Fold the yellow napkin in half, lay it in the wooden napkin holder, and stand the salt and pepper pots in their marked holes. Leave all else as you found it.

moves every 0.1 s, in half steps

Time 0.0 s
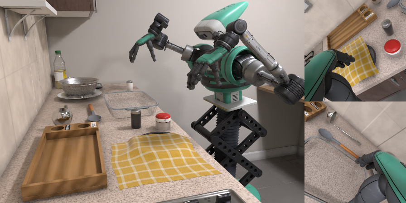C515 R487528569499600500404499471096t515488623i521606624m504606625r487607622l472604602e510507659 L545542468501600500596499528096t515512623i521394624m504394625r487393622l472396602e630550478

Lm500501500r500501500
R510504497t500506501i500494501m500494500r500494500l500496502 L495500512t500494501i500506501m500506500r500506500l500504502
R523514493501500497500t500511501i500489501m500488500r500488500l500491504 L489502531501500497500t500489501i500511501m500512500r500512500l500509504
R540526487501502496500t500511501i500488501m500488500r500488500 L479504557501500496500t500488501i500512501m500512500r500512500
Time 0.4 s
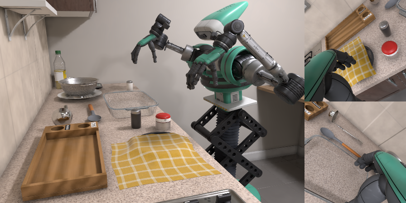C515 R490530568500600500404500471085t515496624i521596626m504597625r487598622l472598605e510507658 L544543472502600501596498528085t515504624i521404626m504403625r488403622l472402605e630549478

R557536482502502493500t500512500i500488500m500488500r500488500 L467506580501502496500t500487500i500512500m500512500r500512500
R569542478502502493500t500512500i500489500m500488500r500488500l501495503 L462508596503502495500t500488500i500511500m500512500r500512500l501505503
R574546476503502491500t500512500i500489500m500488500r500488500l501490503 L461508601502502493500t500488500i500511500m500512500r500512500l501510503
R574546476503502491500t500512500i500489500m500488500r500488500l500488502 L460508599502502493500t500488500i500511500m500512500r500512500l500512502
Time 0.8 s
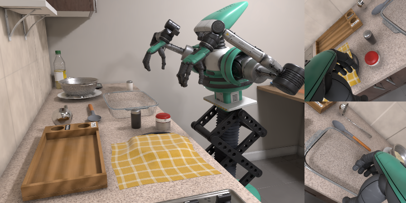C515 R505539564506600502404506473056t515511624i521582626m504582625r488582622l473588609e509508653 L536545492507600501596493527056t515489624i521418626m504418625r488418622l473412609e627539475

R569544478502500493500t500505500i500498500m500499500r500495500l500490501 L463508594503500495500t500494500i500502500m500501500r500505500l500510501
R553534483502500493500t501519497i500491499m500496499r500496500l500492500 L470506577503500495500t501480497i500510499m500504499r500504500l500508500
R538522488t500501500i500497500m500496500r500498500l500497500e503496482 L480504555t500499500i500503500m500503500r500502500l500504500
R521512493t500503500i500496500m500497500l500497500e505490490 L489502531t500494499i500506499l500503500
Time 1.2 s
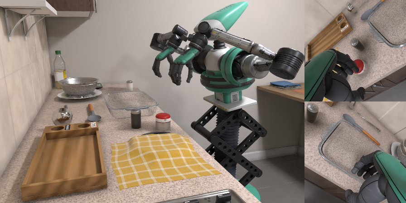C515 R515546560510599503404510473039t515521624i521575625m504577625r488577622l472579609e509509647 L531546506510599502596490527038t515477624i521426625m504423625r488423622l472421609e621525475

Rt501516496i500489498m500493499r500499500e503492501 L495502512t499507501i500499500
R502500499t500498500i500501500m500499500 Lm500501500
Ri500504500
hold
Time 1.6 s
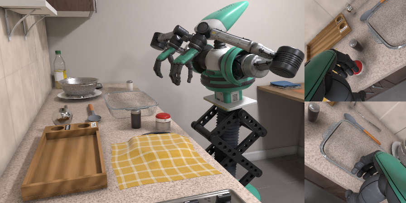C515 R516546560510599503404510473039t515521624i521575625m504575625r488576622l472578609e509508647 L531546507510599502596490527042t515482624i521425625m504424625r488424622l472422609e621523475

B501502500
R500498500 L500498500 B504509500
B507518499
L500502494502500499500 B511527499
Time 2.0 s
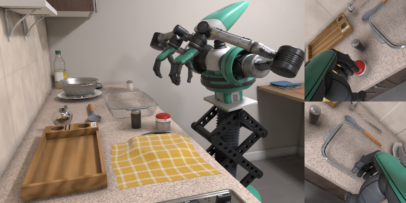C515 R516546558510599502404510473042t515519624i521576625m504575625r488576622l472578609e509508643 L530545505510600502596490527042t515482624i521425625m504425625r488424622l472422609e620523471

B515536499
L499502492 B518544499
B520550499
B523555499
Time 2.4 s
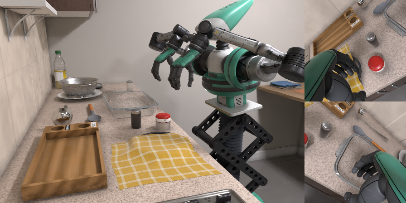C515 R513546535510599503404510473042t515519624i521576625m504575625r488576622l472578609e507508625 L527546482510599503596490526042t515482624i521425625m504425625r488424622l472422609e618523452

B525559498
B526563498
B527565498
B527566498
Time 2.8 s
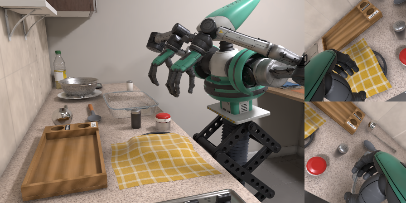C515 R510546506510599503404510474042t515519624i521576625m504575625r488576622l472578609e505508597 L524546453510599503596490526042t515482624i521425625m504425625r488424622l472422609e614523424

B527565498
B526564498
B525560499
B523556499
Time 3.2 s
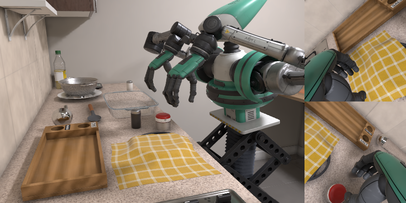C515 R506546478510599503404510474042t515519624i521576625m504575625r488576622l472578609e502508569 L520546425510599503596489525042t515482624i521425625m504425625r488424622l472422609e610523395

B520550499
B517543498
B515536499
B512528499
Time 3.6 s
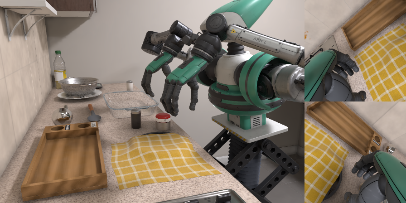C515 R504546460510599503404510475042t515519624i521576625m504575625r488576622l472578609e499508549 L518546406510599503596489525042t515482624i521425625m504425625r488424622l472422609e608524375

B508519500
B504509500
hold
hold
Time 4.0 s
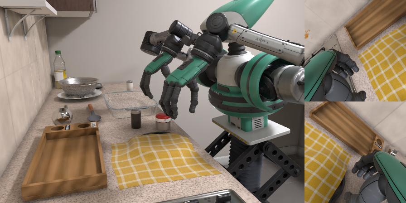C515 R503546456510599503404510475042t515519624i521576625m504575625r488576622l472578609e499508543 L517546403510599503596489525042t515482624i521425625m504425625r488424622l472422609e607524369

hold
hold
hold
hold
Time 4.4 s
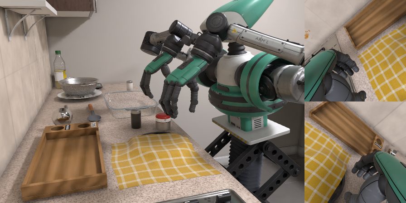C515 R503546456510599503404510475042t515519624i521576625m504575625r488576622l472578609e499508543 L517546403510599503596489525042t515482624i521425625m504425625r488424622l472422609e607523369

hold
hold
R495516497499500503500 L494520502499500503500
R491538490499500504500 L487548498499500504500
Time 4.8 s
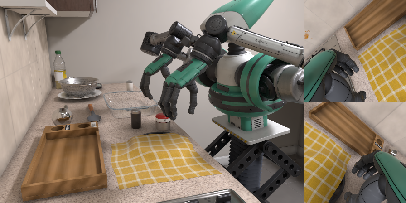C515 R503548456509600502404509475042t515519624i521576625m504575625r488576622l472578609e499508543 L516549403509600502596491525042t515482624i521425625m504425625r488424622l472422609e607524369

R482562485498500507500 L480576496498500507500
R479576481497500509500 L475594495497500509500
R478584484497502511500 L474604498497500511500
R481584485497502509500 L475604500497502511500
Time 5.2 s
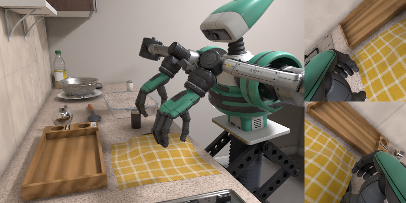C515 R498564452502600501403502475042t515519624i521576625m504575625r488576622l472578609e497514541 L511569402503600501597497525042t515482624i521425625m504425625r488424622l472422609e608532369

R484580488498500507500 L479594499
R485576492 L484582497
R488564495 L489566497
R491550499 L491552499
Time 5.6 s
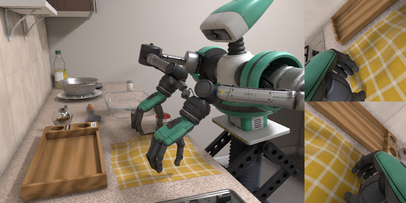C515 R495578451500600500403500475042t515519624i521576625m504575625r488576622l472578609e495521539 L508584402501600500597499524042t515482624i521425625m504425625r488424622l472422609e608533369

R497528499 L496528499
R500508500
hold
hold
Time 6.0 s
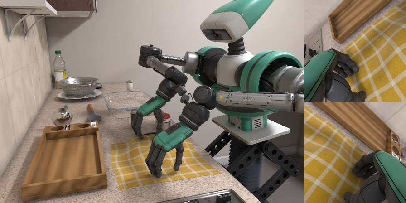C515 R495582450500600500403500475042t515519624i521576625m504575625r488576622l472578609e495522539 L507587402501600500597499524042t515482624i521425625m504425625r488424622l472422609e607533368

hold
hold
hold
L500498500
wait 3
R500502500 L500500500
R500504500 L500504500
R500508500 L500508500
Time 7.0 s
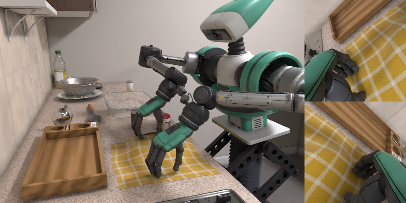C515 R495582450500600500403500475042t515519624i521576625m504575625r488576622l472578609e495522539 L507588402501600500597499524042t515482624i521425625m504425625r488424622l472422609e607533368

R500508500 L500508500
R500508500 L500506500
R503508501 L500506500
L500510500
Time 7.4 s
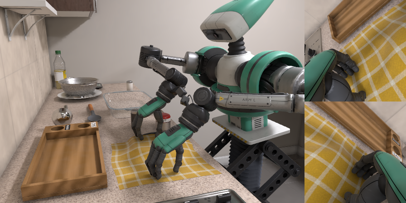C515 R495583450499600500403499475041t515519624i521576625m504575625r488576622l472578609e495523539 L507588402500600500597500524042t514482624i521425625m504425625r488424622l472422609e607533368

Ri500500501m500501501 Lt501500500
Rt500499501
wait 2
Ri500499500
Rt500499500 Li500499500
L500508500t502499500
R500508500
Rt500505500i500494500m500495500r500495500l500495500 Lt501495500i500504500m500505500r500505500l500505500
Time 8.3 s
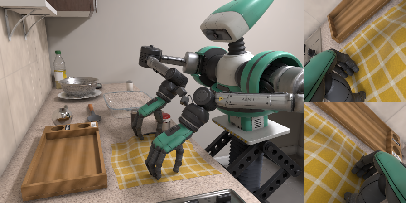C515 R495583450499600500403499475041t515519625i521575626m504575625r488576622l472578609e495523539 L507589402500600500597500524042t514482624i521425625m504425625r488424622l472422609e606532368

L499506498
R500508500500500500500t500505500i500494500m500495500r500495500l500495500 Li500504500m500505500r500505500l500505500
Rt500505500i500494500m500495500r500495500l500495500 Lt500496500i500504500m500505500r500505500l500505500
R500506500t500505500i500494500m500495500r500495500l500495500 L502508499i500504500m500505500r500505500l500505500
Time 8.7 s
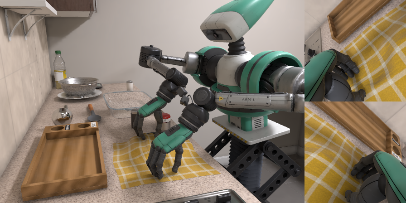C515 R495583450499600499403499475031t515523625i521569626m504569625r488570622l472571609e495523539 L507589402500600500597500524034t515479624i521430625m504431625r488430622l472429609e606532368

Rt500505500i500493500m500495500r500495500l500495500 Lt500496500i500504500m500505500r500505500l500505500
Rt500505500i500493500m500495500r500495500l500495500 L499508498t501496500i500504500m500505500r500505500l500505500
R498508501t500506500i500493500m500495500r500495500l500495500 L499508498499500498500t501496500i500504500m500505500r500505500l500505500
Rt500506500i500493500m500495500r500494500l500495500 Lt501495500i500504500m500505500r500505500l500505500
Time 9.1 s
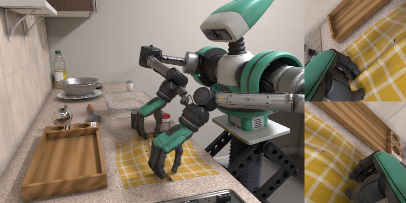C515 R495583450499600499403499475018t515528625i521560626m504562625r488563622l472565609e495523539 L507589402501600500597499524025t515476624i521435625m504437625r488437622l472435609e606532368

Rt500506500i500493500m500495500r500494500l500495500 Lt500495500i500504500m500505500r500505500l500505500
Rt500506500i500493500m500495500r500494500l500495500 Lt500495500i500504500m500505500r500505500l500505500
Rt500506500i500493499m500495500r500494500l500495500 Lt500495500i500504500m500505500r500505500l500505500
Rt500506500i500493499m500495500r500494500l501495500 Lt500494500i500504500m500505500r500505500l501505500
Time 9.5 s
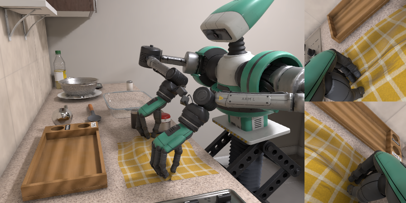C515 R495583451499600499403499475005t515534625i521552626m504556626r488556622l472558609e495523539 L507588402501600500597499524016t515473624i521440625m504443625r488443622l472442609e606532368

Rt500507499m500495499r500494500l501495500 Lt500494500i500504500m500505500r500505500l501505500
R497508499501500497500m500494500r500494500l500495500 L497506499501498497500t500493500i500504500m500505500r500506500l500505500
Rt500503499i500498500m500494500r500495499l500495500 Lt501493500i500504501m500505500r500506500l500505500
Rm500494500l500495500 L499508498t501493500i500504501m500505500r500505500l500505500
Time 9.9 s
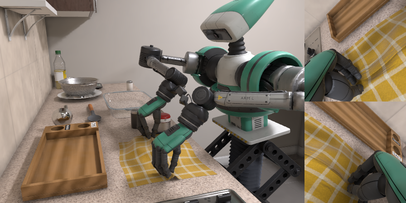C515 R495582450500600500403500475001t515535626i521550626m504551626r487548622l472552609e495523539 L507588402502600500597498525005t514467625i521445625m504449626r487450622l472448609e605531368

Rt501513496i499494498m500498498 Lt501492500i500505500m500504500
Rt502522493i499490496m500498497 L502508499t500496499i500507498
Rt503528489i498486494m501496496 Lt501487496i500507498m500505498
Rt502526490 Lt502478493i499511496m501507497
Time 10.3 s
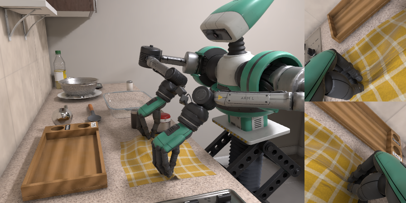C515 R495583450500600500403500475000t515537625i521550626m504551625r487547621l472549609e495523539 L507588402502600500597498525002t515467626i521449626m504451626r488453622l472451609e606531368

Rt502525490 Lt502471489i499514494m501508495
L501508497
Lm500508496
L500506500i494512495
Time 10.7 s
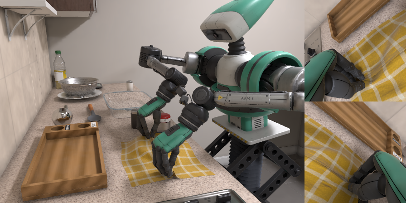C515 R495583450500600499403500475000t514538625i517550625m504551625r487547621l472549609e495523539 L507588402502600500597498525000t520464625i526450626m504453625r488453622l472451609e606531368

Lt498474490
hold
Li498514494
hold
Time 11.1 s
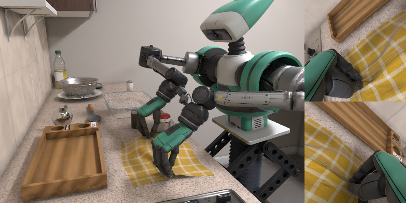C515 R495583450500600499403500475000t514538625i517550625m504551625r487547621l472549609e495523539 L507588402502600500597498525000t517462625i520449626m503454625r488453622l472451609e606531368

R501500502 L501496496
R499488503 L501474496500502500500
R499476503 L501452496501502502500
R499464503502502499500 L501438497499500503500
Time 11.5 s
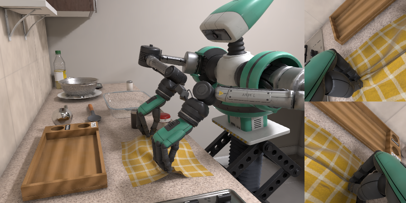C515 R494580450500600500403500475000t514538625i517551625m504551625r487547621l472549609e495522539 L507583401501600501597498524000t517460625i516447626m503454625r488453622l472451609e607532369

R501470504 L502448499499500503500
R501484502 L502472499
hold
hold
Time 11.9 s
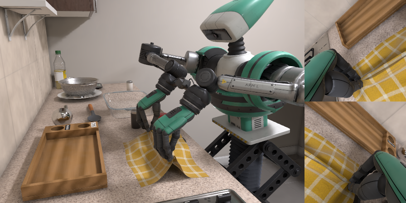C515 R495576451501600501403501476000t514538625i517551625m504551625r487547621l472549609e495520540 L507576401500600500597500524000t517460625i516447626m503454625r488453622l472451609e608532369

hold
hold
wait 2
L500502500
hold
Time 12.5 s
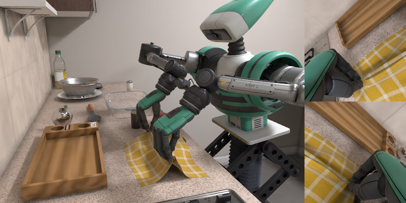C515 R495576451501600501403501476000t514538625i517551625m504551625r487547621l472549609e495520539 L507576401500600500597500524000t517460625i516447626m503454625r488453622l472451609e608532369

hold
hold
R500478500 L503476501
R500452500 L501450502
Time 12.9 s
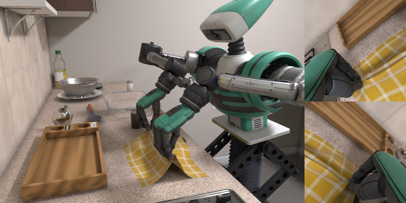C515 R495573451501600501403501476000t514538625i517551625m504551625r487547621l472549609e495519540 L508574401500600500597500524000t517460625i516447626m503454625r488453622l472451609e608532369

R500424500 L501422502
R497406499 L498404501500498500500
R483398499 L484392501
R465406501 L465398503
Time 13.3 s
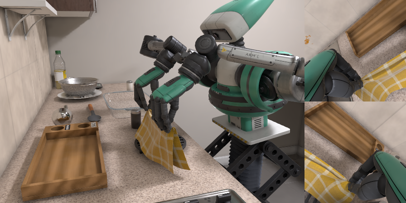C515 R493557451500600501403501476000t514538625i517551625m504551625r487547621l472549609e497512540 L506556401500600500597500525000t517460625i516447626m503454625r488453622l472451609e605523369

R434430502499498504500 L436424504499500504500e453416517
R408458502497498509500 L411454503497498511500
R393486501495498512500 L396484502497498511500
R389502502497498511500 L389502502497500511500
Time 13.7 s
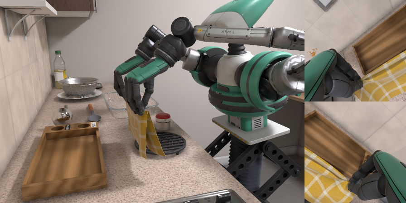C515 R473546451494600499403494475000t514538625i517551625m504551625r487547621l472549609e498510543 L486545402495600498596505526000t517460625i516447626m503454625r488453622l472451609e593506374

R387510503497498511500 L389512502497500511500
R391516501497500511500 L393514501497498511500
R401522498495500512500 L402520496497498511500
R412532495495498512500 L412530493498500513500
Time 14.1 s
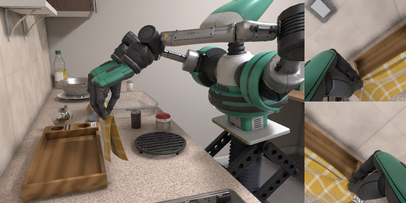C515 R451550451487599497404487474000t514538625i517551625m504551625r487547621l472549609e497514543 L464549402488599497596512526000t517460625i516447626m503454625r488453622l472451609e576498381

R425542490495498512500 L425542488496500514500
R435548487495500512500 L436550485496500514500
R443552485496500514500 L444554482496500514500
R446556484496500514500 L446556482496500514500e459528505
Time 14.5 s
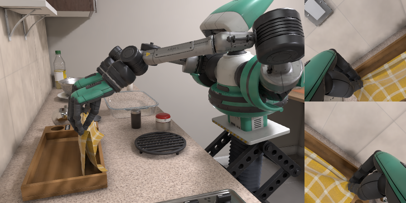C515 R437559448479598495406478474000t514538625i517551625m504551625r487547621l472549609e495520541 L450558399479598494594522526000t517460625i516447626m503454625r488453622l472451609e565500384

R451558484495500512500 L450558482495500512500e459532505
R453556486497500511500 L453558484497500511500
R458556486497500511500 L456558487497500511500
R458554488497500511500 L458556486497500511500
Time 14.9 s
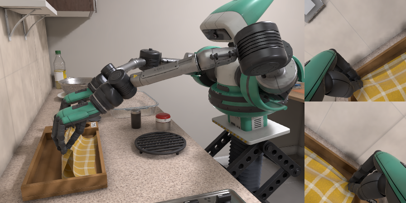C515 R426571446472596493408471475000t514538625i517551625m504551625r487547621l472549609e495526536 L440570396472596493592529525000t517460625i517447626m503454625r488453622l472451609e557507386

R460554488495500512500 L460558486497500511500
R461552489497500509500 L462556487497500511500
R467544490497500509500 L467548490497500509500
R474534492t503523491m500495498l500501500 L474536492496500508500l500499500
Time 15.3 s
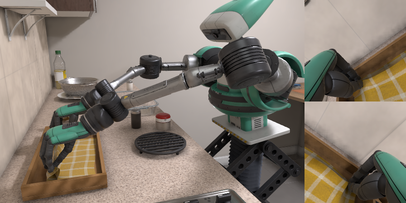C515 R418581443465593491410464475000t514538625i517551625m504551625r487547621l472549609e495533531 L432581394465593491590536525000t517460625i517447626m503454625r488453622l472451609e550514388

R486518496497500505500t502516494i503492497m500500499r500505501l499505500 L486518494t500486494i504509497m501499499r500495500l499495501
Rt501501498i503504500m500509500r500512501l499512501 Lt499501498i504498499m500488500r499485501l498488501
Rt501490500i502514501m500514501r500516501l500517500 Lt498512500i502491499m500483501r500484500l500483500
Rt500487500i501514499m500514501r500511500 Lt497514500i501486499m501487500r501490499
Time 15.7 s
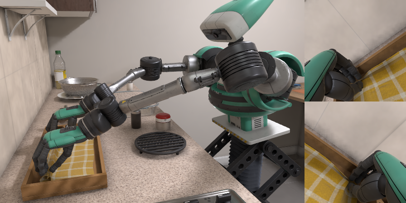C515 R417582443464593491410463475011t515534624i520559626m504561625r487561622l472563610e496535529 L431582393464593490590537524009t516466624i520442625m503441625r487438622l471437610e548517389

R500498500i501512500r500509499 Lm501490500r501493499l501493499
Ri501505499m500503500l501504500 Lt499504500i501494500l501496499
Rt500495501i500501500r500503500
L500498500i500501500
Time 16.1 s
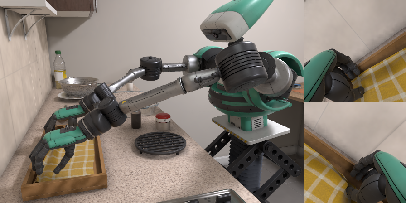C515 R417582443464593491410463476023t515528624i521566625m504567625r487567621l473568609e496535529 L431582393464593490590537525024t515473624i521433625m504434625r488434621l473431609e548517389

R502486499t500490500i500505500m500505500r500506500l500506500 L500484500
R502464499t500483500i500511500m500511500r500511500l500511500 L500462500
R504438505t500482500i500515500m500515500r500515500l500512500 L507438502
R512422511t500487500i500514500m500514500r500514500l500511500 L516420503
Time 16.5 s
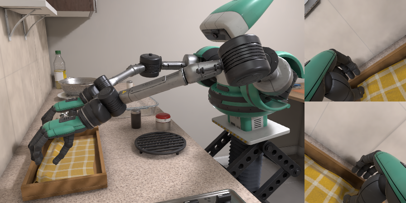C515 R417573443464593491410463476054t515511624i521579625m504580625r487580622l473581610e495531530 L431573393464593490590537524024t515473624i521434625m504434625r488433621l473431609e550513389

R534432527501498496500t500494500 L540422506503498495500
R560458548503498491500t500499500 L571440511505498488500
R577480563505498488500l500503500 L593456516505500484500
R583488568505496488500 L602462518505500482500
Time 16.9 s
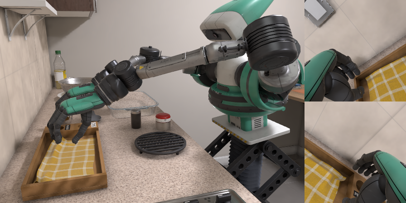C515 R430565454469595492409468473062t515508624i521585625m504585625r487586622l472587610e494524544 L446561396472596493592529526024t515473624i521434625m504434625r488433621l473431609e561504385

R583492568503496489500 L602464518505500482500
R583492568505496488500 L602466518505500482500
R585492567505496488500 L602466518505500482500e576498474
R585490567504496486500 L604466517505500482500e574508474
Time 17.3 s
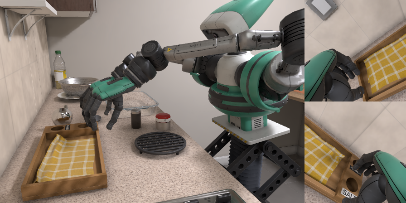C515 R445564466475597493408474470062t515508624i521585625m504586625r487586622l472588610e496521562 L465554399482598495594519527024t515473624i521434625m504434625r488433621l473431609e577500379

R585492567504496486500 L604466517505500482500
R583492568505496488500 L604466517505500482500
R583494568505496488500 L597468515505498482500
R583492568504498486500 L588470514505498484500
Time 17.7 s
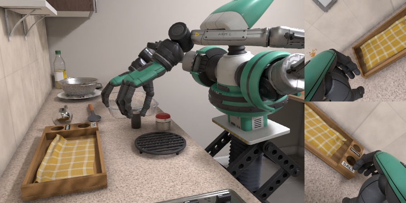C515 R465562482484599495407483467062t515508624i521585625m504586625r487586622l472588610e501520577 L489547403494600499596506528024t515473624i521434625m504434625r488433621l473431609e592503375

R579492563504498486500 L569476511504500486500
R570494555505496488500 L547484508501500489500
R551496542 L524492503500500494500
R533498529503498495500
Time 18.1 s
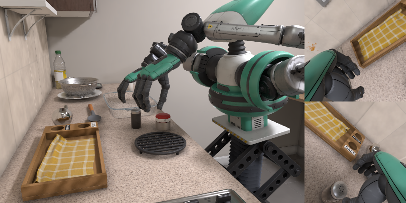C515 R479561493490599496407490465062t515508624i521585625m504586625r487586622l472588610e508520589 L498544405500600500596500527024t515473624i521434625m504434625r488433621l473431609e598506374

R518500515503500495500
R508500504
hold
hold
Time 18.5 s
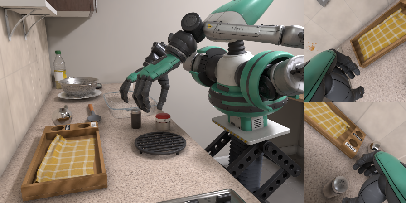C515 R480561494492600497407492465062t515508624i521585625m504586625r487586622l472588610e509520590 L498544405500600500596500527024t515473624i521434625m504434625r488433621l473431609e598506374

R499502498
R499514492
R501530483t500503500i500497500m500497500r500497500
R501544483t500505500i500495500m500495500r500495500l500498500e488504483
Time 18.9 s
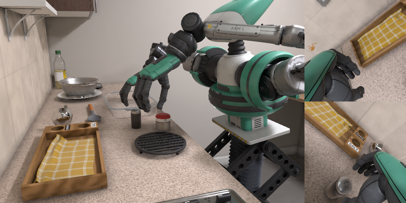C515 R480564492492600497407492465061t515508624i521585625m504585625r487586622l472588610e507521588 L498544405500600500596500527024t515473624i521434625m504434625r488433621l473431609e598506374

R500552487t500505500i500495500m500495500r500495500e491508490
R501548496t500505500i500495500m500495500r500495500l500497499e494514494
R500540500t500504500i500495500m500495500r500495500l500497499e495518497
R500522500t500504500i500495500m500495500r500495500l500497500
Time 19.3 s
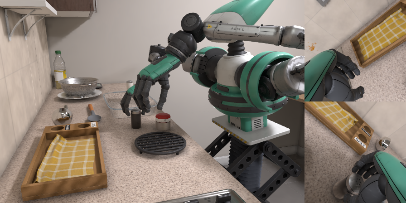C515 R480574490492600498407492465048t515515624i521578625m504578625r487579622l473583609e506523587 L498544405500600500596500527024t515473624i521434625m504434625r488433621l473431609e598506374

Rt500504500i500495500m500495500r500495500l500495500
Rt500504500i500495500m500495500r500495500l500495500
Rt500504500i500495500m500495500r500495500l500496500
Rt500504500i500495500m500495500r500495500l500495500
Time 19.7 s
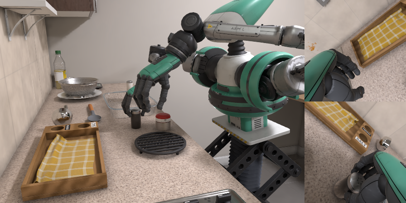C515 R480575490492600497407492465039t515518625i521572625m504572626r487572622l473578609e506524587 L498544405500600500596500527024t515473624i521434625m504434625r488433621l473431609e598506374

Rt500503500i500499500m500499500r500494500l500493500
R501500502t501511498i500496499m500498499l500492500
Rt501519496i499493498m500496498
Rt501520495i499490498m500494498
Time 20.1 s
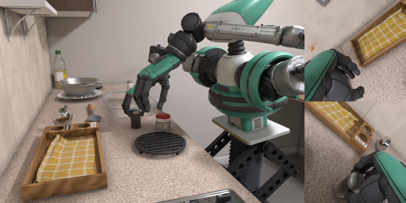C515 R480575490492600497407492465036t515521624i521572625m504572625r487567622l472569609e506524587 L498544405500600500596500527024t515473624i521434625m504434625r488433621l473431609e598506374

Rt501520496i499488498m500492498r500499500l500498500
Rr500498500l500498500
Ri500488497
R500496500
R500478500
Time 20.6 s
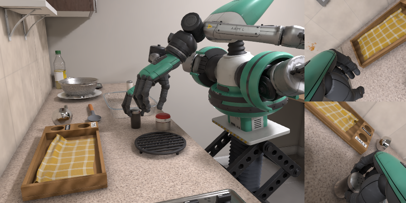C515 R480575490492600497407492465036t515521624i521571625m504572626r487565622l472567609e506524587 L498544405500600500596500527024t515473624i521434625m504434625r488433621l473431609e598506374

R497454499
R492428496
R481414493
R455424485
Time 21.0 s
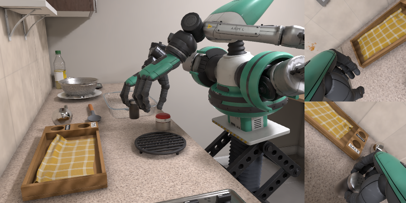C515 R479564490492600497407492465036t515520624i521571625m504572626r487565622l472567609e506519586 L498544405500600500596500527024t515473624i521434625m504434625r488433621l473431609e598506374

R427446475
R408470469
R399488465e480492456
R399496465
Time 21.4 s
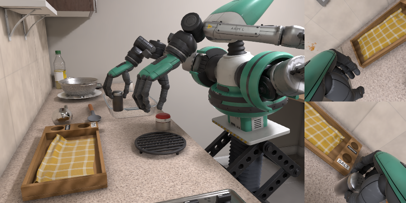C515 R461554484493600498407493465036t515520624i521571625m504572626r487565622l472567609e503517578 L498544405500600500596500527024t515473624i521434625m504434625r488433621l473431609e598506374

R399496465
R399498465
R397498466
R397498466
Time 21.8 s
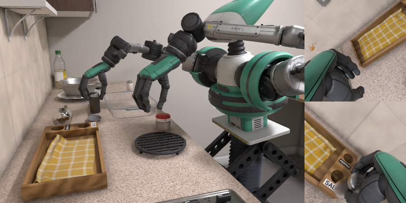C515 R439553476493600498407493465036t515520624i521571625m504572626r487565622l472567609e498518566 L498544405500600500596500527024t515473624i521434625m504434625r488433621l473431609e598506374

R399496465499500503500
R399500465
R401506467
R416522473
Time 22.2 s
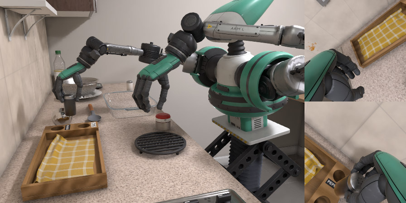C515 R420553470493600498407493465036t515520624i521571625m504572626r487565622l472567609e495520547 L498544405500600500596500527024t515473624i521434625m504434625r488433621l473431609e598506374

R432534478
R453540486t500520495
R472536490
R486522496
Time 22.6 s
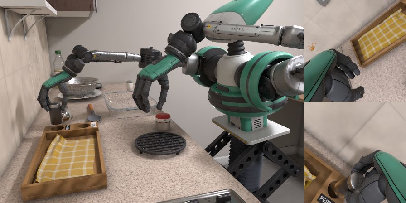C515 R407561466493600497407492465035t515521624i521571625m504572626r487565622l472567609e495525534 L498544405500600500596500527024t515473624i521434625m504434625r488433621l473431609e598506374

hold
hold
hold
R502500499
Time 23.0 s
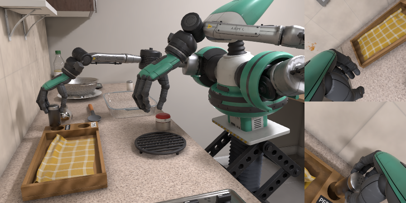C515 R406562466492600497407492465035t514521624i521571625m504572626r487565622l472567609e495526533 L498544405500600500596500527024t515473624i521434625m504434625r488433621l473431609e598506374

R505502496
R509506495
R509506495
R509506495
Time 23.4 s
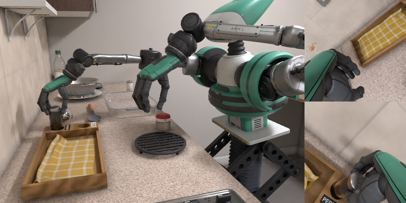C515 R408563465492600497407492465035t514521624i521571625m504572626r487565622l472567609e495526534 L498544405500600500596500527024t515473624i521434625m504434625r488433621l473431609e598506374

R505506496
R502508499
R500510500
R502510499
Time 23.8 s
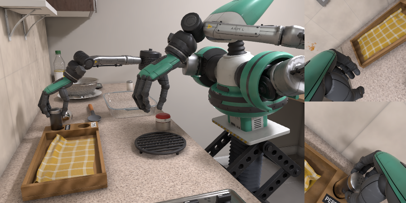C515 R408565464492600497407492465035t514521624i521571625m504572626r487565622l472567609e495527535 L498544405500600500596500527024t515473624i521434625m504434625r488433621l473431609e598506374

R502510499
R500510500
R501510502
R501510502
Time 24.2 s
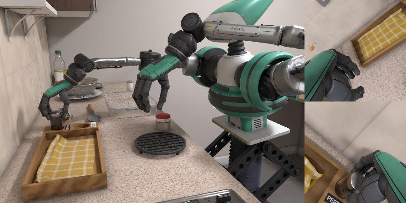C515 R408568464492600497407492465035t514521624i521571625m504572626r487565622l472567609e495528535 L498544405500600500596500527024t515473624i521434625m504434625r488433621l473431609e598506374

R500510500
R500510500t502520495
R502510499
R503510501
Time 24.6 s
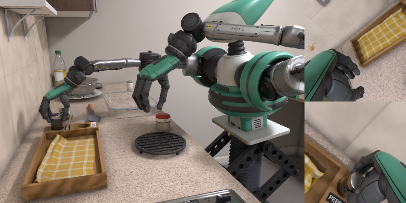C515 R408570464492600497407492465035t515521624i521571625m504572626r487565622l472567609e495529535 L498544405500600500596500527024t515473624i521434625m504434625r488433621l473431609e598506374

R501510502
R500510500
R500510500
R500514500
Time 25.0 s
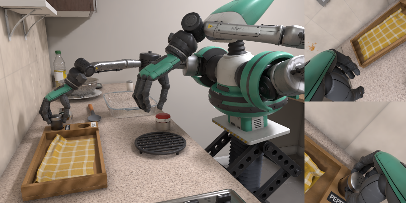C515 R408572464492600497407491465035t515521624i521571625m504572626r487565622l472567609e494529536 L498544405500600500596500527024t515473624i521434625m504434625r488433621l473431609e598506374

R500498500
hold
hold
hold
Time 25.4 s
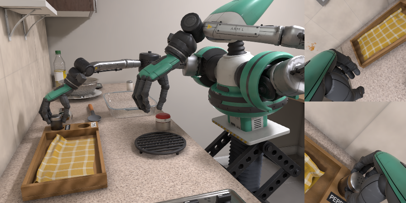C515 R408571464492600497407492465035t515521624i521571625m504572626r487565622l472567609e494529535 L498544405500600500596500527024t515473624i521434625m504434625r488433621l473431609e598506374

hold
hold
Rt501512498i499493499m500495499
R500498500t500502500i500499500m500499500
Rt500499500i500501500m500501500r500501500l500501500
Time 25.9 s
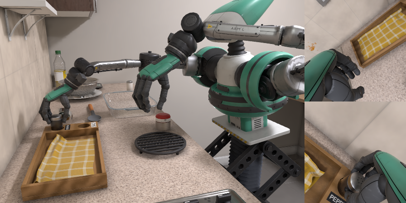C515 R408571464492600497407492465036t515520624i521571625m504572626r487565622l472567609e494529535 L498544405500600500596500527024t515473624i521434625m504434625r488433621l473431609e598506374

Rt500499500i500501500m500502500r500502500l500502500
Rt500499500i500502500m500502500r500503500l500503500
Rt500498500i500502500m500503500r500503500l500503500
Rt500493500i500507500m500507500r500510500l500510500
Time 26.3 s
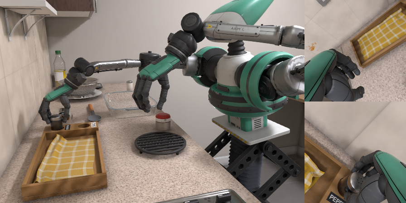C515 R408571464492600497407492465041t515518624i521574626m504575626r487568622l472570609e494529535 L498544405500600500596500527024t515473624i521434625m504434625r488433621l473431609e598506374

Rt500492500i500509500m500509500r500513500l500516500
Rr500513500
Rm500503499r500508500
hold
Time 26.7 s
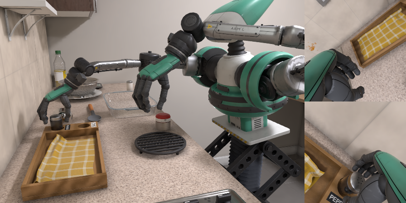C515 R408571464492600497407492465057t515510624i521582626m504584626r487582622l472586609e494529535 L498544405500600500596500527024t515473624i521434625m504434625r488433621l473431609e598506374

R500486500t500497500i500503500m500502500r500504500l500502500
R500464500
R502440506l500502500
R505420515
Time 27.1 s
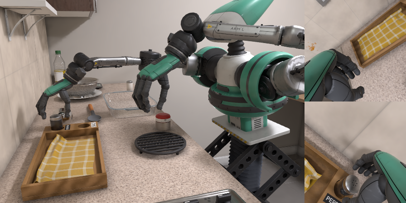C515 R408567464492600497407492465062t515508625i521585626m504585626r487586622l472588609e495526535 L498544405500600500596500527024t515473624i521434625m504434625r488433621l473431609e598506374

R511426541500504500500
R519456574499512498500
R526486599499516498500
R529500610499516498500
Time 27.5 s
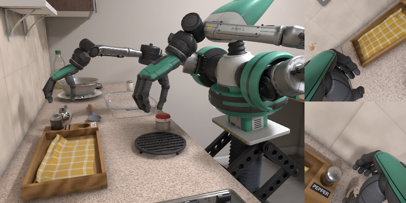C515 R412554478492600497404492472062t515508625i521585626m504585626r487586622l472589609e495521550 L498544404500600500596500527024t515473624i521434625m504434625r488433621l473431609e598506374

R529504610499514498500
R530504608501514497500
R530504608501514496500
R529504608501514496500
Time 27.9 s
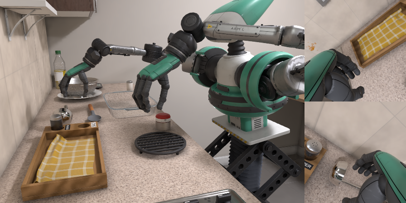C515 R418555501492600498402492482062t515508625i521585626m504585626r487586622l472588609e499521573 L498544405500600500596500527024t515473624i521434625m504434625r488433621l473431609e598506374

R529504608501516497500
R529504608501516497500
R529504608499516498500
R529504608499514498500
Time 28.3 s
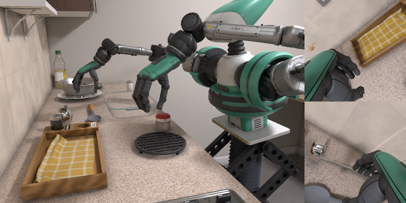C515 R423556521493600499401493492062t515508625i521585626m504585626r487586622l472588609e508523590 L498544405500600500596500527024t515473624i521434625m504434625r488433621l473431609e598506374

R529504608501514496500
R528502607501514496500
R528502607501514497500
R528502607501516497500
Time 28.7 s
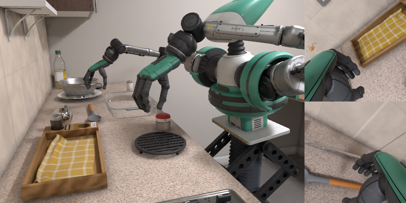C515 R430557546495600499400495503062t515508625i521585626m504585626r487586622l472588609e519527603 L498544405500600500596500527024t515473624i521434625m504434625r488433621l473431609e598506374

R528502607499516498500
R528502607499514498500
R529504608501514497500
R530504606501514497500
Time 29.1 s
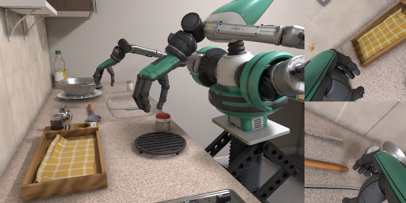C515 R436557569496600499401496514062t515508625i521585626m504585626r487586622l472588609e532531612 L498544405500600500596500527024t515473624i521434625m504434625r488433621l473431609e598506374

R528502607499516498500
R528502607499516498500
R528502607501514497500
R528504607501514497500
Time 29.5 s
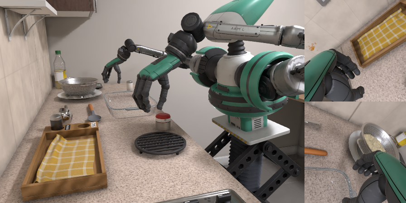C515 R442558592497600499403497525062t515508625i521585626m504585626r487586622l472588609e543534617 L498544405500600500596500527024t515473624i521434625m504434625r488433621l473431609e598506374

R528504607499516498500e545516515
R528502607500516500500e539520511
R528502607502514499500e534518508 Le497506499
R528502607501514497500e529514505 Le500494500
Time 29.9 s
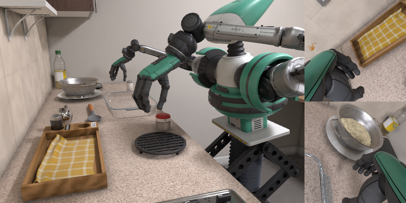C515 R448559614498600500407498535062t515508625i521585626m504585626r487586622l472588609e552538619 L498544405500600500596500527024t515473624i521434625m504434625r488433621l473431609e598507374

R528502607499516498500
R528504607500516500500
R529504608502514499500
R528502607501514497500
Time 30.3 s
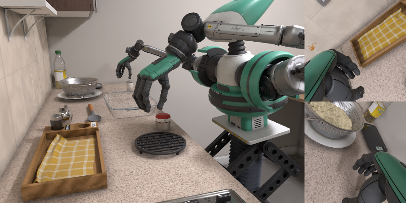C515 R454560637498600500411499545062t515508624i521585626m504585626r487586622l472588609e557539620 L498544405500600500596500527024t515473624i521434625m504434625r488433621l473431609e598506374

R526502601501514497500
R524502595502514499500e497502497
R521500579502512499500e493504498
R515500552500508500500
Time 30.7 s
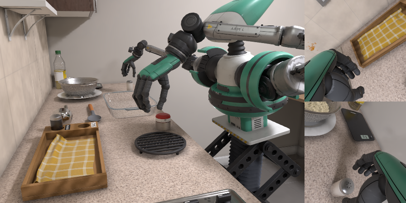C515 R459560657500600500416500554062t515508625i521585626m504585626r487586622l472588609e556540620 L498544405500600500596500527024t515473624i521434625m504434625r488433621l473431609e598507374

R508500531500504500500
R505500522502504499500
R504500513
R502498506
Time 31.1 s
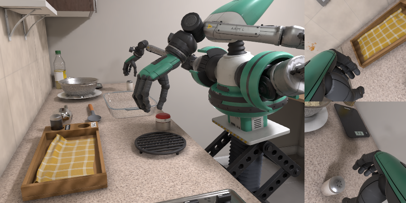C515 R460560662500600500417500556062t515508624i521585626m504585626r487586622l472588609e556539620 L498544405500600500596500527024t515473624i521434625m504434625r488433621l473431609e598506374

hold
R500500500
hold
R496508495
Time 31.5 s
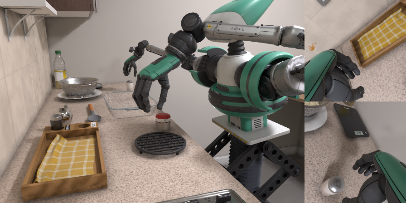C515 R460561662500600500417500556062t515508625i521585626m504585626r487586622l472588609e556539620 L498544405500600500596500527024t515473624i521434625m504434625r488433621l473431609e598506374

R490522482
R486538477t500505500i500495500m500495500r500495500l500495500
R490550482
R494554489t500505500m500495500r500495500l500496500
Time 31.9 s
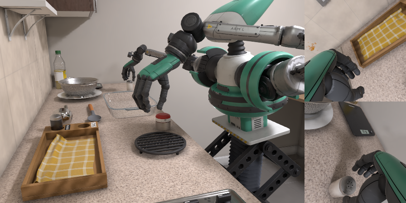C515 R458569659500600500417500556054t515512625i521581626m504581626r487582622l472584609e557540620 L498544405500600500596500527024t515473624i521434625m504434625r488433621l473431609e598506374

R499550496t500504500i500495500m500494500r500495500l500496500
R500534500t500504500i500495500m500494500r500495500l500496500
R500516500t500504500i500495500m500494500r500495500l500496500
Rt500504500i500494500m500494500r500495500l500496500
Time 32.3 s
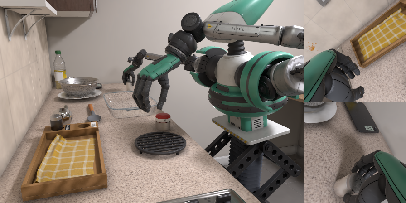C515 R458575658500600500417500556044t515516625i521575626m504574626r487576622l472579609e559540620 L498544405500600500596500527024t515473624i521434625m504434625r488433621l473431609e598506374

Rt500504500i500494500m500494500r500495500l500496500
Rt500499500i500494500m500494500r500495500l500496500
Rt500499500i500497500m500499500r500495500l500496500
Rt500509499i500496499m500498499r500493500l500492500
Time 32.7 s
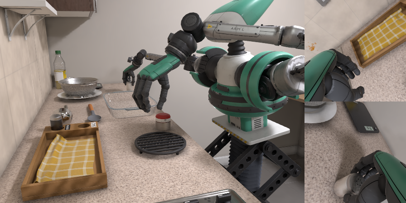C515 R458575658500600500417500556039t515515625i521570626m504570626r487569622l472573609e559540620 L498544405500600500596500527024t515473624i521434625m504434625r488433621l473431609e598506374

Rt501518497i499494498m500497498
Rt502523495i499491498m501495498
Rt502520496i499490498m501494498
Rt501520496i500487497m501491498r500498500l501498500
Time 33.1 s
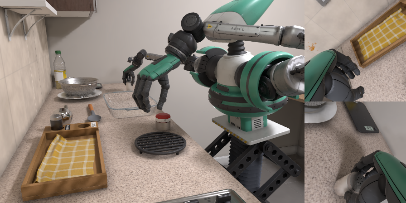C515 R458575658500600500417500556036t515520624i521571626m504570626r487565622l472568609e559540620 L498544405500600500596500527024t515473624i521434625m504434625r488433621l473431609e598506374

hold
Rr500499500
R500488500
R500466500
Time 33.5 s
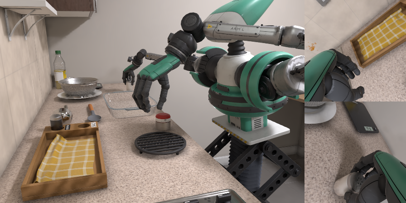C515 R458574658500600500417500556036t515519624i522571626m504570626r487563622l473566609e559540620 L498544405500600500596500527024t515473624i521434625m504434625r488433621l473431609e598506374

R499438496e486498496
R499412490e478496497
R496410468500498500500
R492426435500496500500
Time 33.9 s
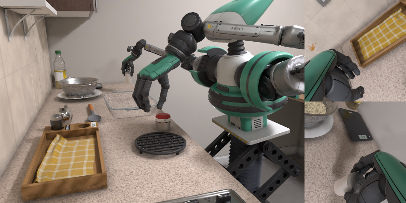C515 R457557654500600500417500556036t515519624i522571626m504570626r487563622l473566609e555539620 L498544405500600500596500527024t515473624i521434625m504434625r488433621l473431609e598506374

R490454409500494500500
R487478395500494500500
R487494389499494498500
R487498389499494498500
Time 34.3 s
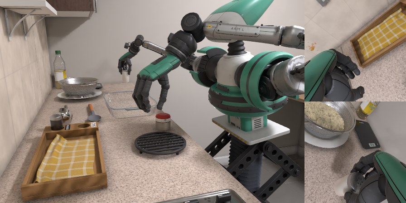C515 R455553632500600500415500552036t515519624i522571626m504570626r487563622l473566609e555538620 L498544405500600500596500527024t515473624i521434625m504434625r488433621l473431609e598506374

R487500389500494500500e485498500
R487500387498494501500e480498498
R487498387497494499500e473492496
R487496389497492499500t503520495i499488497m500492497e468488493
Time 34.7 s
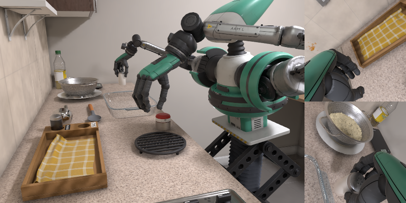C515 R452553608500600500412500548036t515519624i522571626m504570626r487563622l473566609e551537619 L498544405500600500596500527024t515473624i521434625m504434625r488433621l473431609e598507374

R488500390500494500500
R487500389500494500500
R487498389500494500500
R487498389499494498500
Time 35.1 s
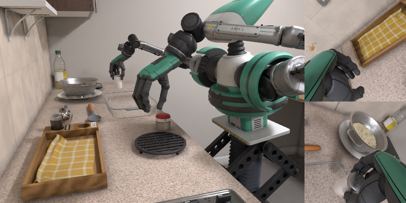C515 R449553585500600501410500544036t516519624i522571626m504569626r487563622l473566609e542534617 L498544405500600500596500527024t515473624i521434625m504434625r488433621l473431609e598507374

R487498389498494501500
R487498389498492501500t500520496e441478473
R487498389500494500500e439474467
R487496389500494500500e438470459 Le501494502
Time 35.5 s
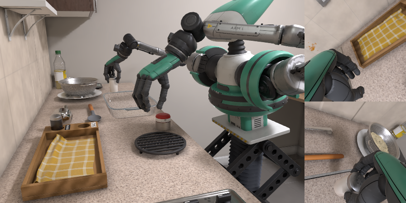C515 R446553561500600500408500540036t516519624i522571625m504569626r487563622l473566609e530529611 L498543405500600500596500527024t515473624i521434625m504434625r488433621l473431609e598506374

R487498389500494500500
R488498390500494500500
R487498389498494501500
R487498389498494501500
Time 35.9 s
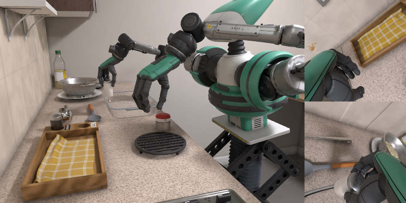C515 R443553537500600500407500536036t515519624i522571625m504569626r487563622l473566609e516524599 L498544405500600500596500527024t515473624i521434625m504434625r488433621l473431609e598506374

R487498389500492500500e444476432
R487498389500492500500
R488498390498494501500
R488498390498494501500
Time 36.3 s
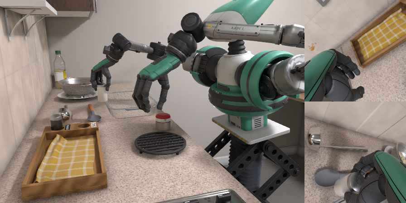C515 R441553514500600500405500532036t515519624i522571625m504569626r487563622l473566609e505520584 L498544405500600500596500527024t515473624i521434625m504434625r488433621l473431609e598505374

R487498389500494500500
R487498389500494500500
R487498389499494503500
R488500390499494503500
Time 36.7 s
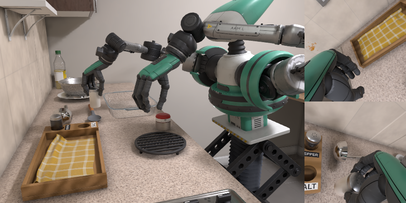C515 R438553490500600500404500527036t515519624i522571625m504569626r487563622l473566609e497518564 L498544405500600500596500527024t515473624i521434625m504434625r488433621l473431609e598505374

R485512400499494503500
R476528419500496500500
R473540443
R476542470498498501500
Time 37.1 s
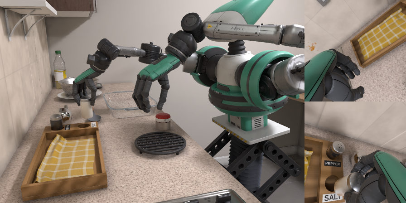C515 R433559474501600500403501525036t515519624i522571625m504569626r487563622l473566609e495520546 L498544404500600500596500527024t515473624i521434625m504434625r488433621l473431609e598505374

R482532491499498503500
hold
hold
hold
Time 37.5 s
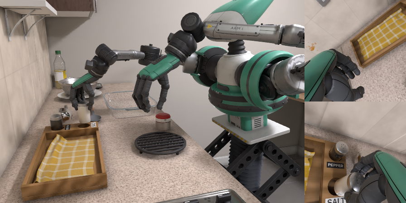C515 R432562474500600500403500524036t515519624i522571625m504569626r487563622l473566609e495522545 L498544405500600500596500527024t515473624i521434625m504434625r488433621l473431609e598505374

R500498500
R499500498
R498502494
R499504492
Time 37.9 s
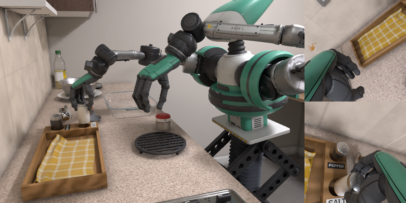C515 R431563473500600500403500524036t515519624i522571625m504569626r487563622l473566609e495522544 L498544405500600500596500527024t515473624i521434625m504434625r488433621l473431609e598505374

R499506490
R499506490
R498506494
R500508500
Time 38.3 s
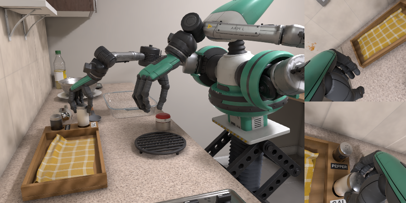C515 R431564471500600500403500524036t515519624i522571625m504569626r487563622l473566609e495523542 L498544405500600500596500527024t515473624i521434625m504434625r488433621l473431609e598505374

R501510502
R501510502
R500510500
R502510499
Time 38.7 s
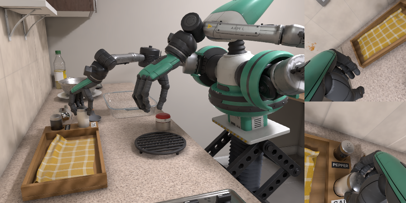C515 R431567471500600500403500524036t515519624i522571625m504569626r487563622l473566609e494524542 L498544405500600500596500527024t515473624i521434625m504434625r488433621l473431609e598505374

R502510499
R501510502
R501510502
R500510500
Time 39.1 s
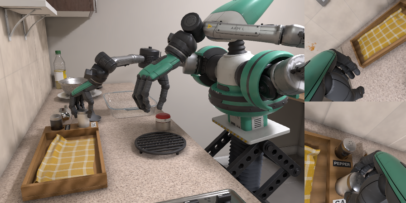C515 R431569471500600500403500524036t515519624i522571625m504569626r487563622l473566609e494525543 L498544405500600500596500527024t515473624i521434625m504434625r488433621l473431609e598505374

R500510500
R500510500
R503510501
R502510499
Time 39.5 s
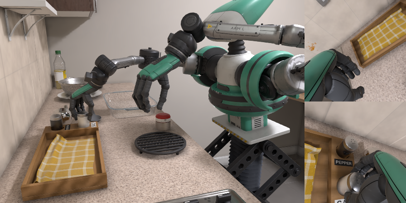C515 R431572471500600500403500524036t515519624i522571625m504569626r487563622l473566609e494526543 L498544405500600500596500527024t515473624i521434625m504434625r488433621l473431609e598505374

R500510500
R500512500
R501514502
R500498500
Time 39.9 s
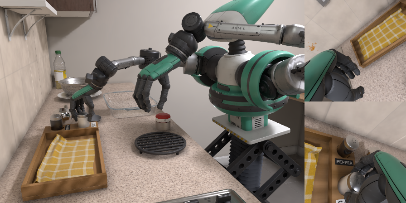C515 R431572471499600500403499524036t515519624i522570625m504569625r487563622l473566609e494526543 L498544405500600500596500527024t515473624i521434625m504434625r488433621l473431609e598505374

hold
hold
hold
hold
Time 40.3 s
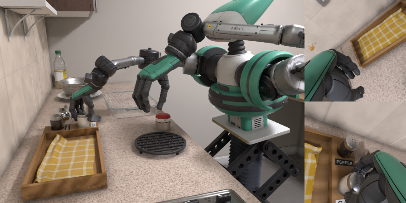C515 R431572471500600500403500524036t515519624i522570625m504569625r487563622l473566609e494526543 L498544405500600500596500527024t515473624i521434625m504434625r488433621l473431609e598506374

hold
Rt501514498i499492499m500495499
R501498502t500503500i500498500m500499500
Rt500499500i500501500m500501500r500501500l500501500
Rt500499500i500501500m500501500r500502500l500502500
Rt500499500i500502500m500502500r500503500l500503500
Rt500498500i500502500m500503500r500503500l500503500
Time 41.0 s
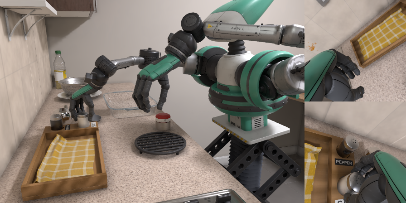C515 R431572471500600500403500524040t515517625i522572626m504571626r487565622l473568609e494526543 L498544405500600500596500527024t515473624i521434625m504434625r488433621l473431609e598505374

Rt500494500i500507500m500508500r500509500l500509500
Rt500492500i500510500m500511500r500513500l500517500
Rt500495500r500513500
Rr500510500
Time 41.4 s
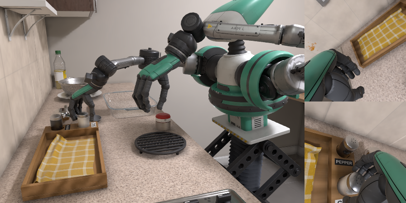C515 R431572471500600500403500524057t515510625i522582626m503582626r487578622l473584610e494526543 L498544405500600500596500527024t515473624i521434625m504434625r488433621l473431609e598505374

Rt500502500i499500500m500500499r500504500l500500499
R502484499t500498500i499503500m501503500r500505500l500503500
R502460499l500502500
R504436507500498500500m500503500l500503500
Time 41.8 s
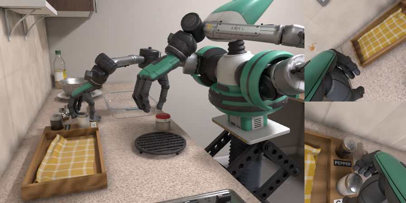C515 R431569471500600500403500524061t515509625i521585626m504585626r487585622l473588610e494524543 L498544405500600500596500527024t515473624i521434625m504434625r488433621l473431609e598505374

R511418520500496500500
R527424546500490500500
R544448572500480500500
R555468592499474498500
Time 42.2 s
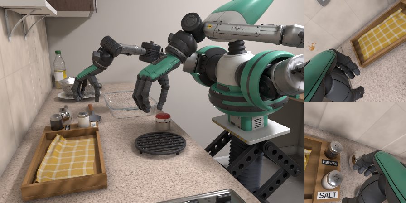C515 R436554480499600500401499517063t515508625i521586626m504586625r487586622l472589609e496518555 L498544404500600500596500527024t515473624i521434625m504434625r488433621l473431609e598506374

R558474597499474498500
R560474594499474498500
R561476592501472497500
R560476594502472499500
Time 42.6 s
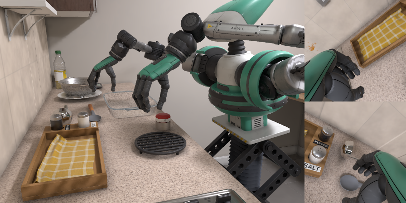C515 R449549500500600500400500497063t515508625i521586626m504586625r487586622l472589609e503519580 L498544405500600500596500527024t515473624i521434625m504434625r488433621l473431609e598506374

R560476596502474499500
R557476593499476498500
R552478584499476498500
R542482566501480497500
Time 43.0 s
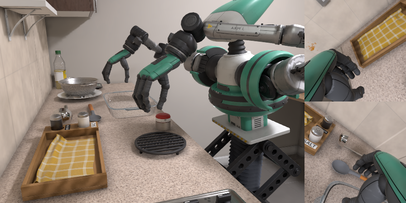C515 R461544519499600500402499479063t515508625i521586626m504586625r487586622l472589609e516523600 L498544405500600500596500527024t515473624i521434625m504434625r488433621l473431609e598506374

R529488543501486497500
R514494523
hold
R501500502
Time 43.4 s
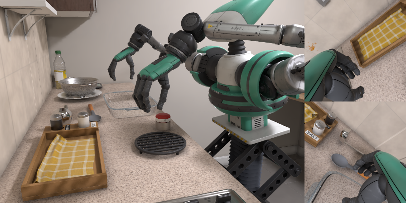C515 R464543525500600500404500473063t515508625i521586626m504586625r487586622l472589609e522525605 L498544405500600500596500527024t515473624i521434625m504434625r488433621l473431609e598506374

hold
hold
hold
hold
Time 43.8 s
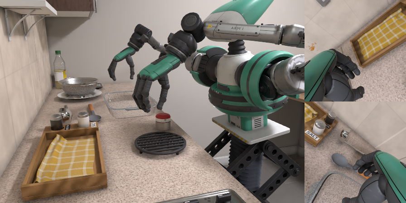C515 R465543525500600500404500474063t515508625i521586626m504586625r487586622l472589609e522525605 L498544405500600500596500527024t515473624i521434625m504434625r488433621l473431609e598505374

hold
hold
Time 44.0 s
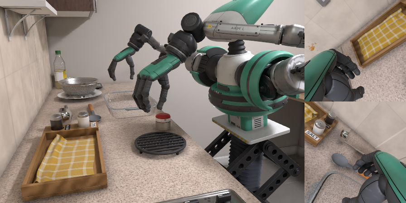C515 R464543525500600500404500474063t515508625i521586626m504586625r487586622l472589609e522525605 L498544405500600500596500527024t515473624i521434625m504434625r488433621l473431609e598505374

hold
hold
hold
hold
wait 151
done
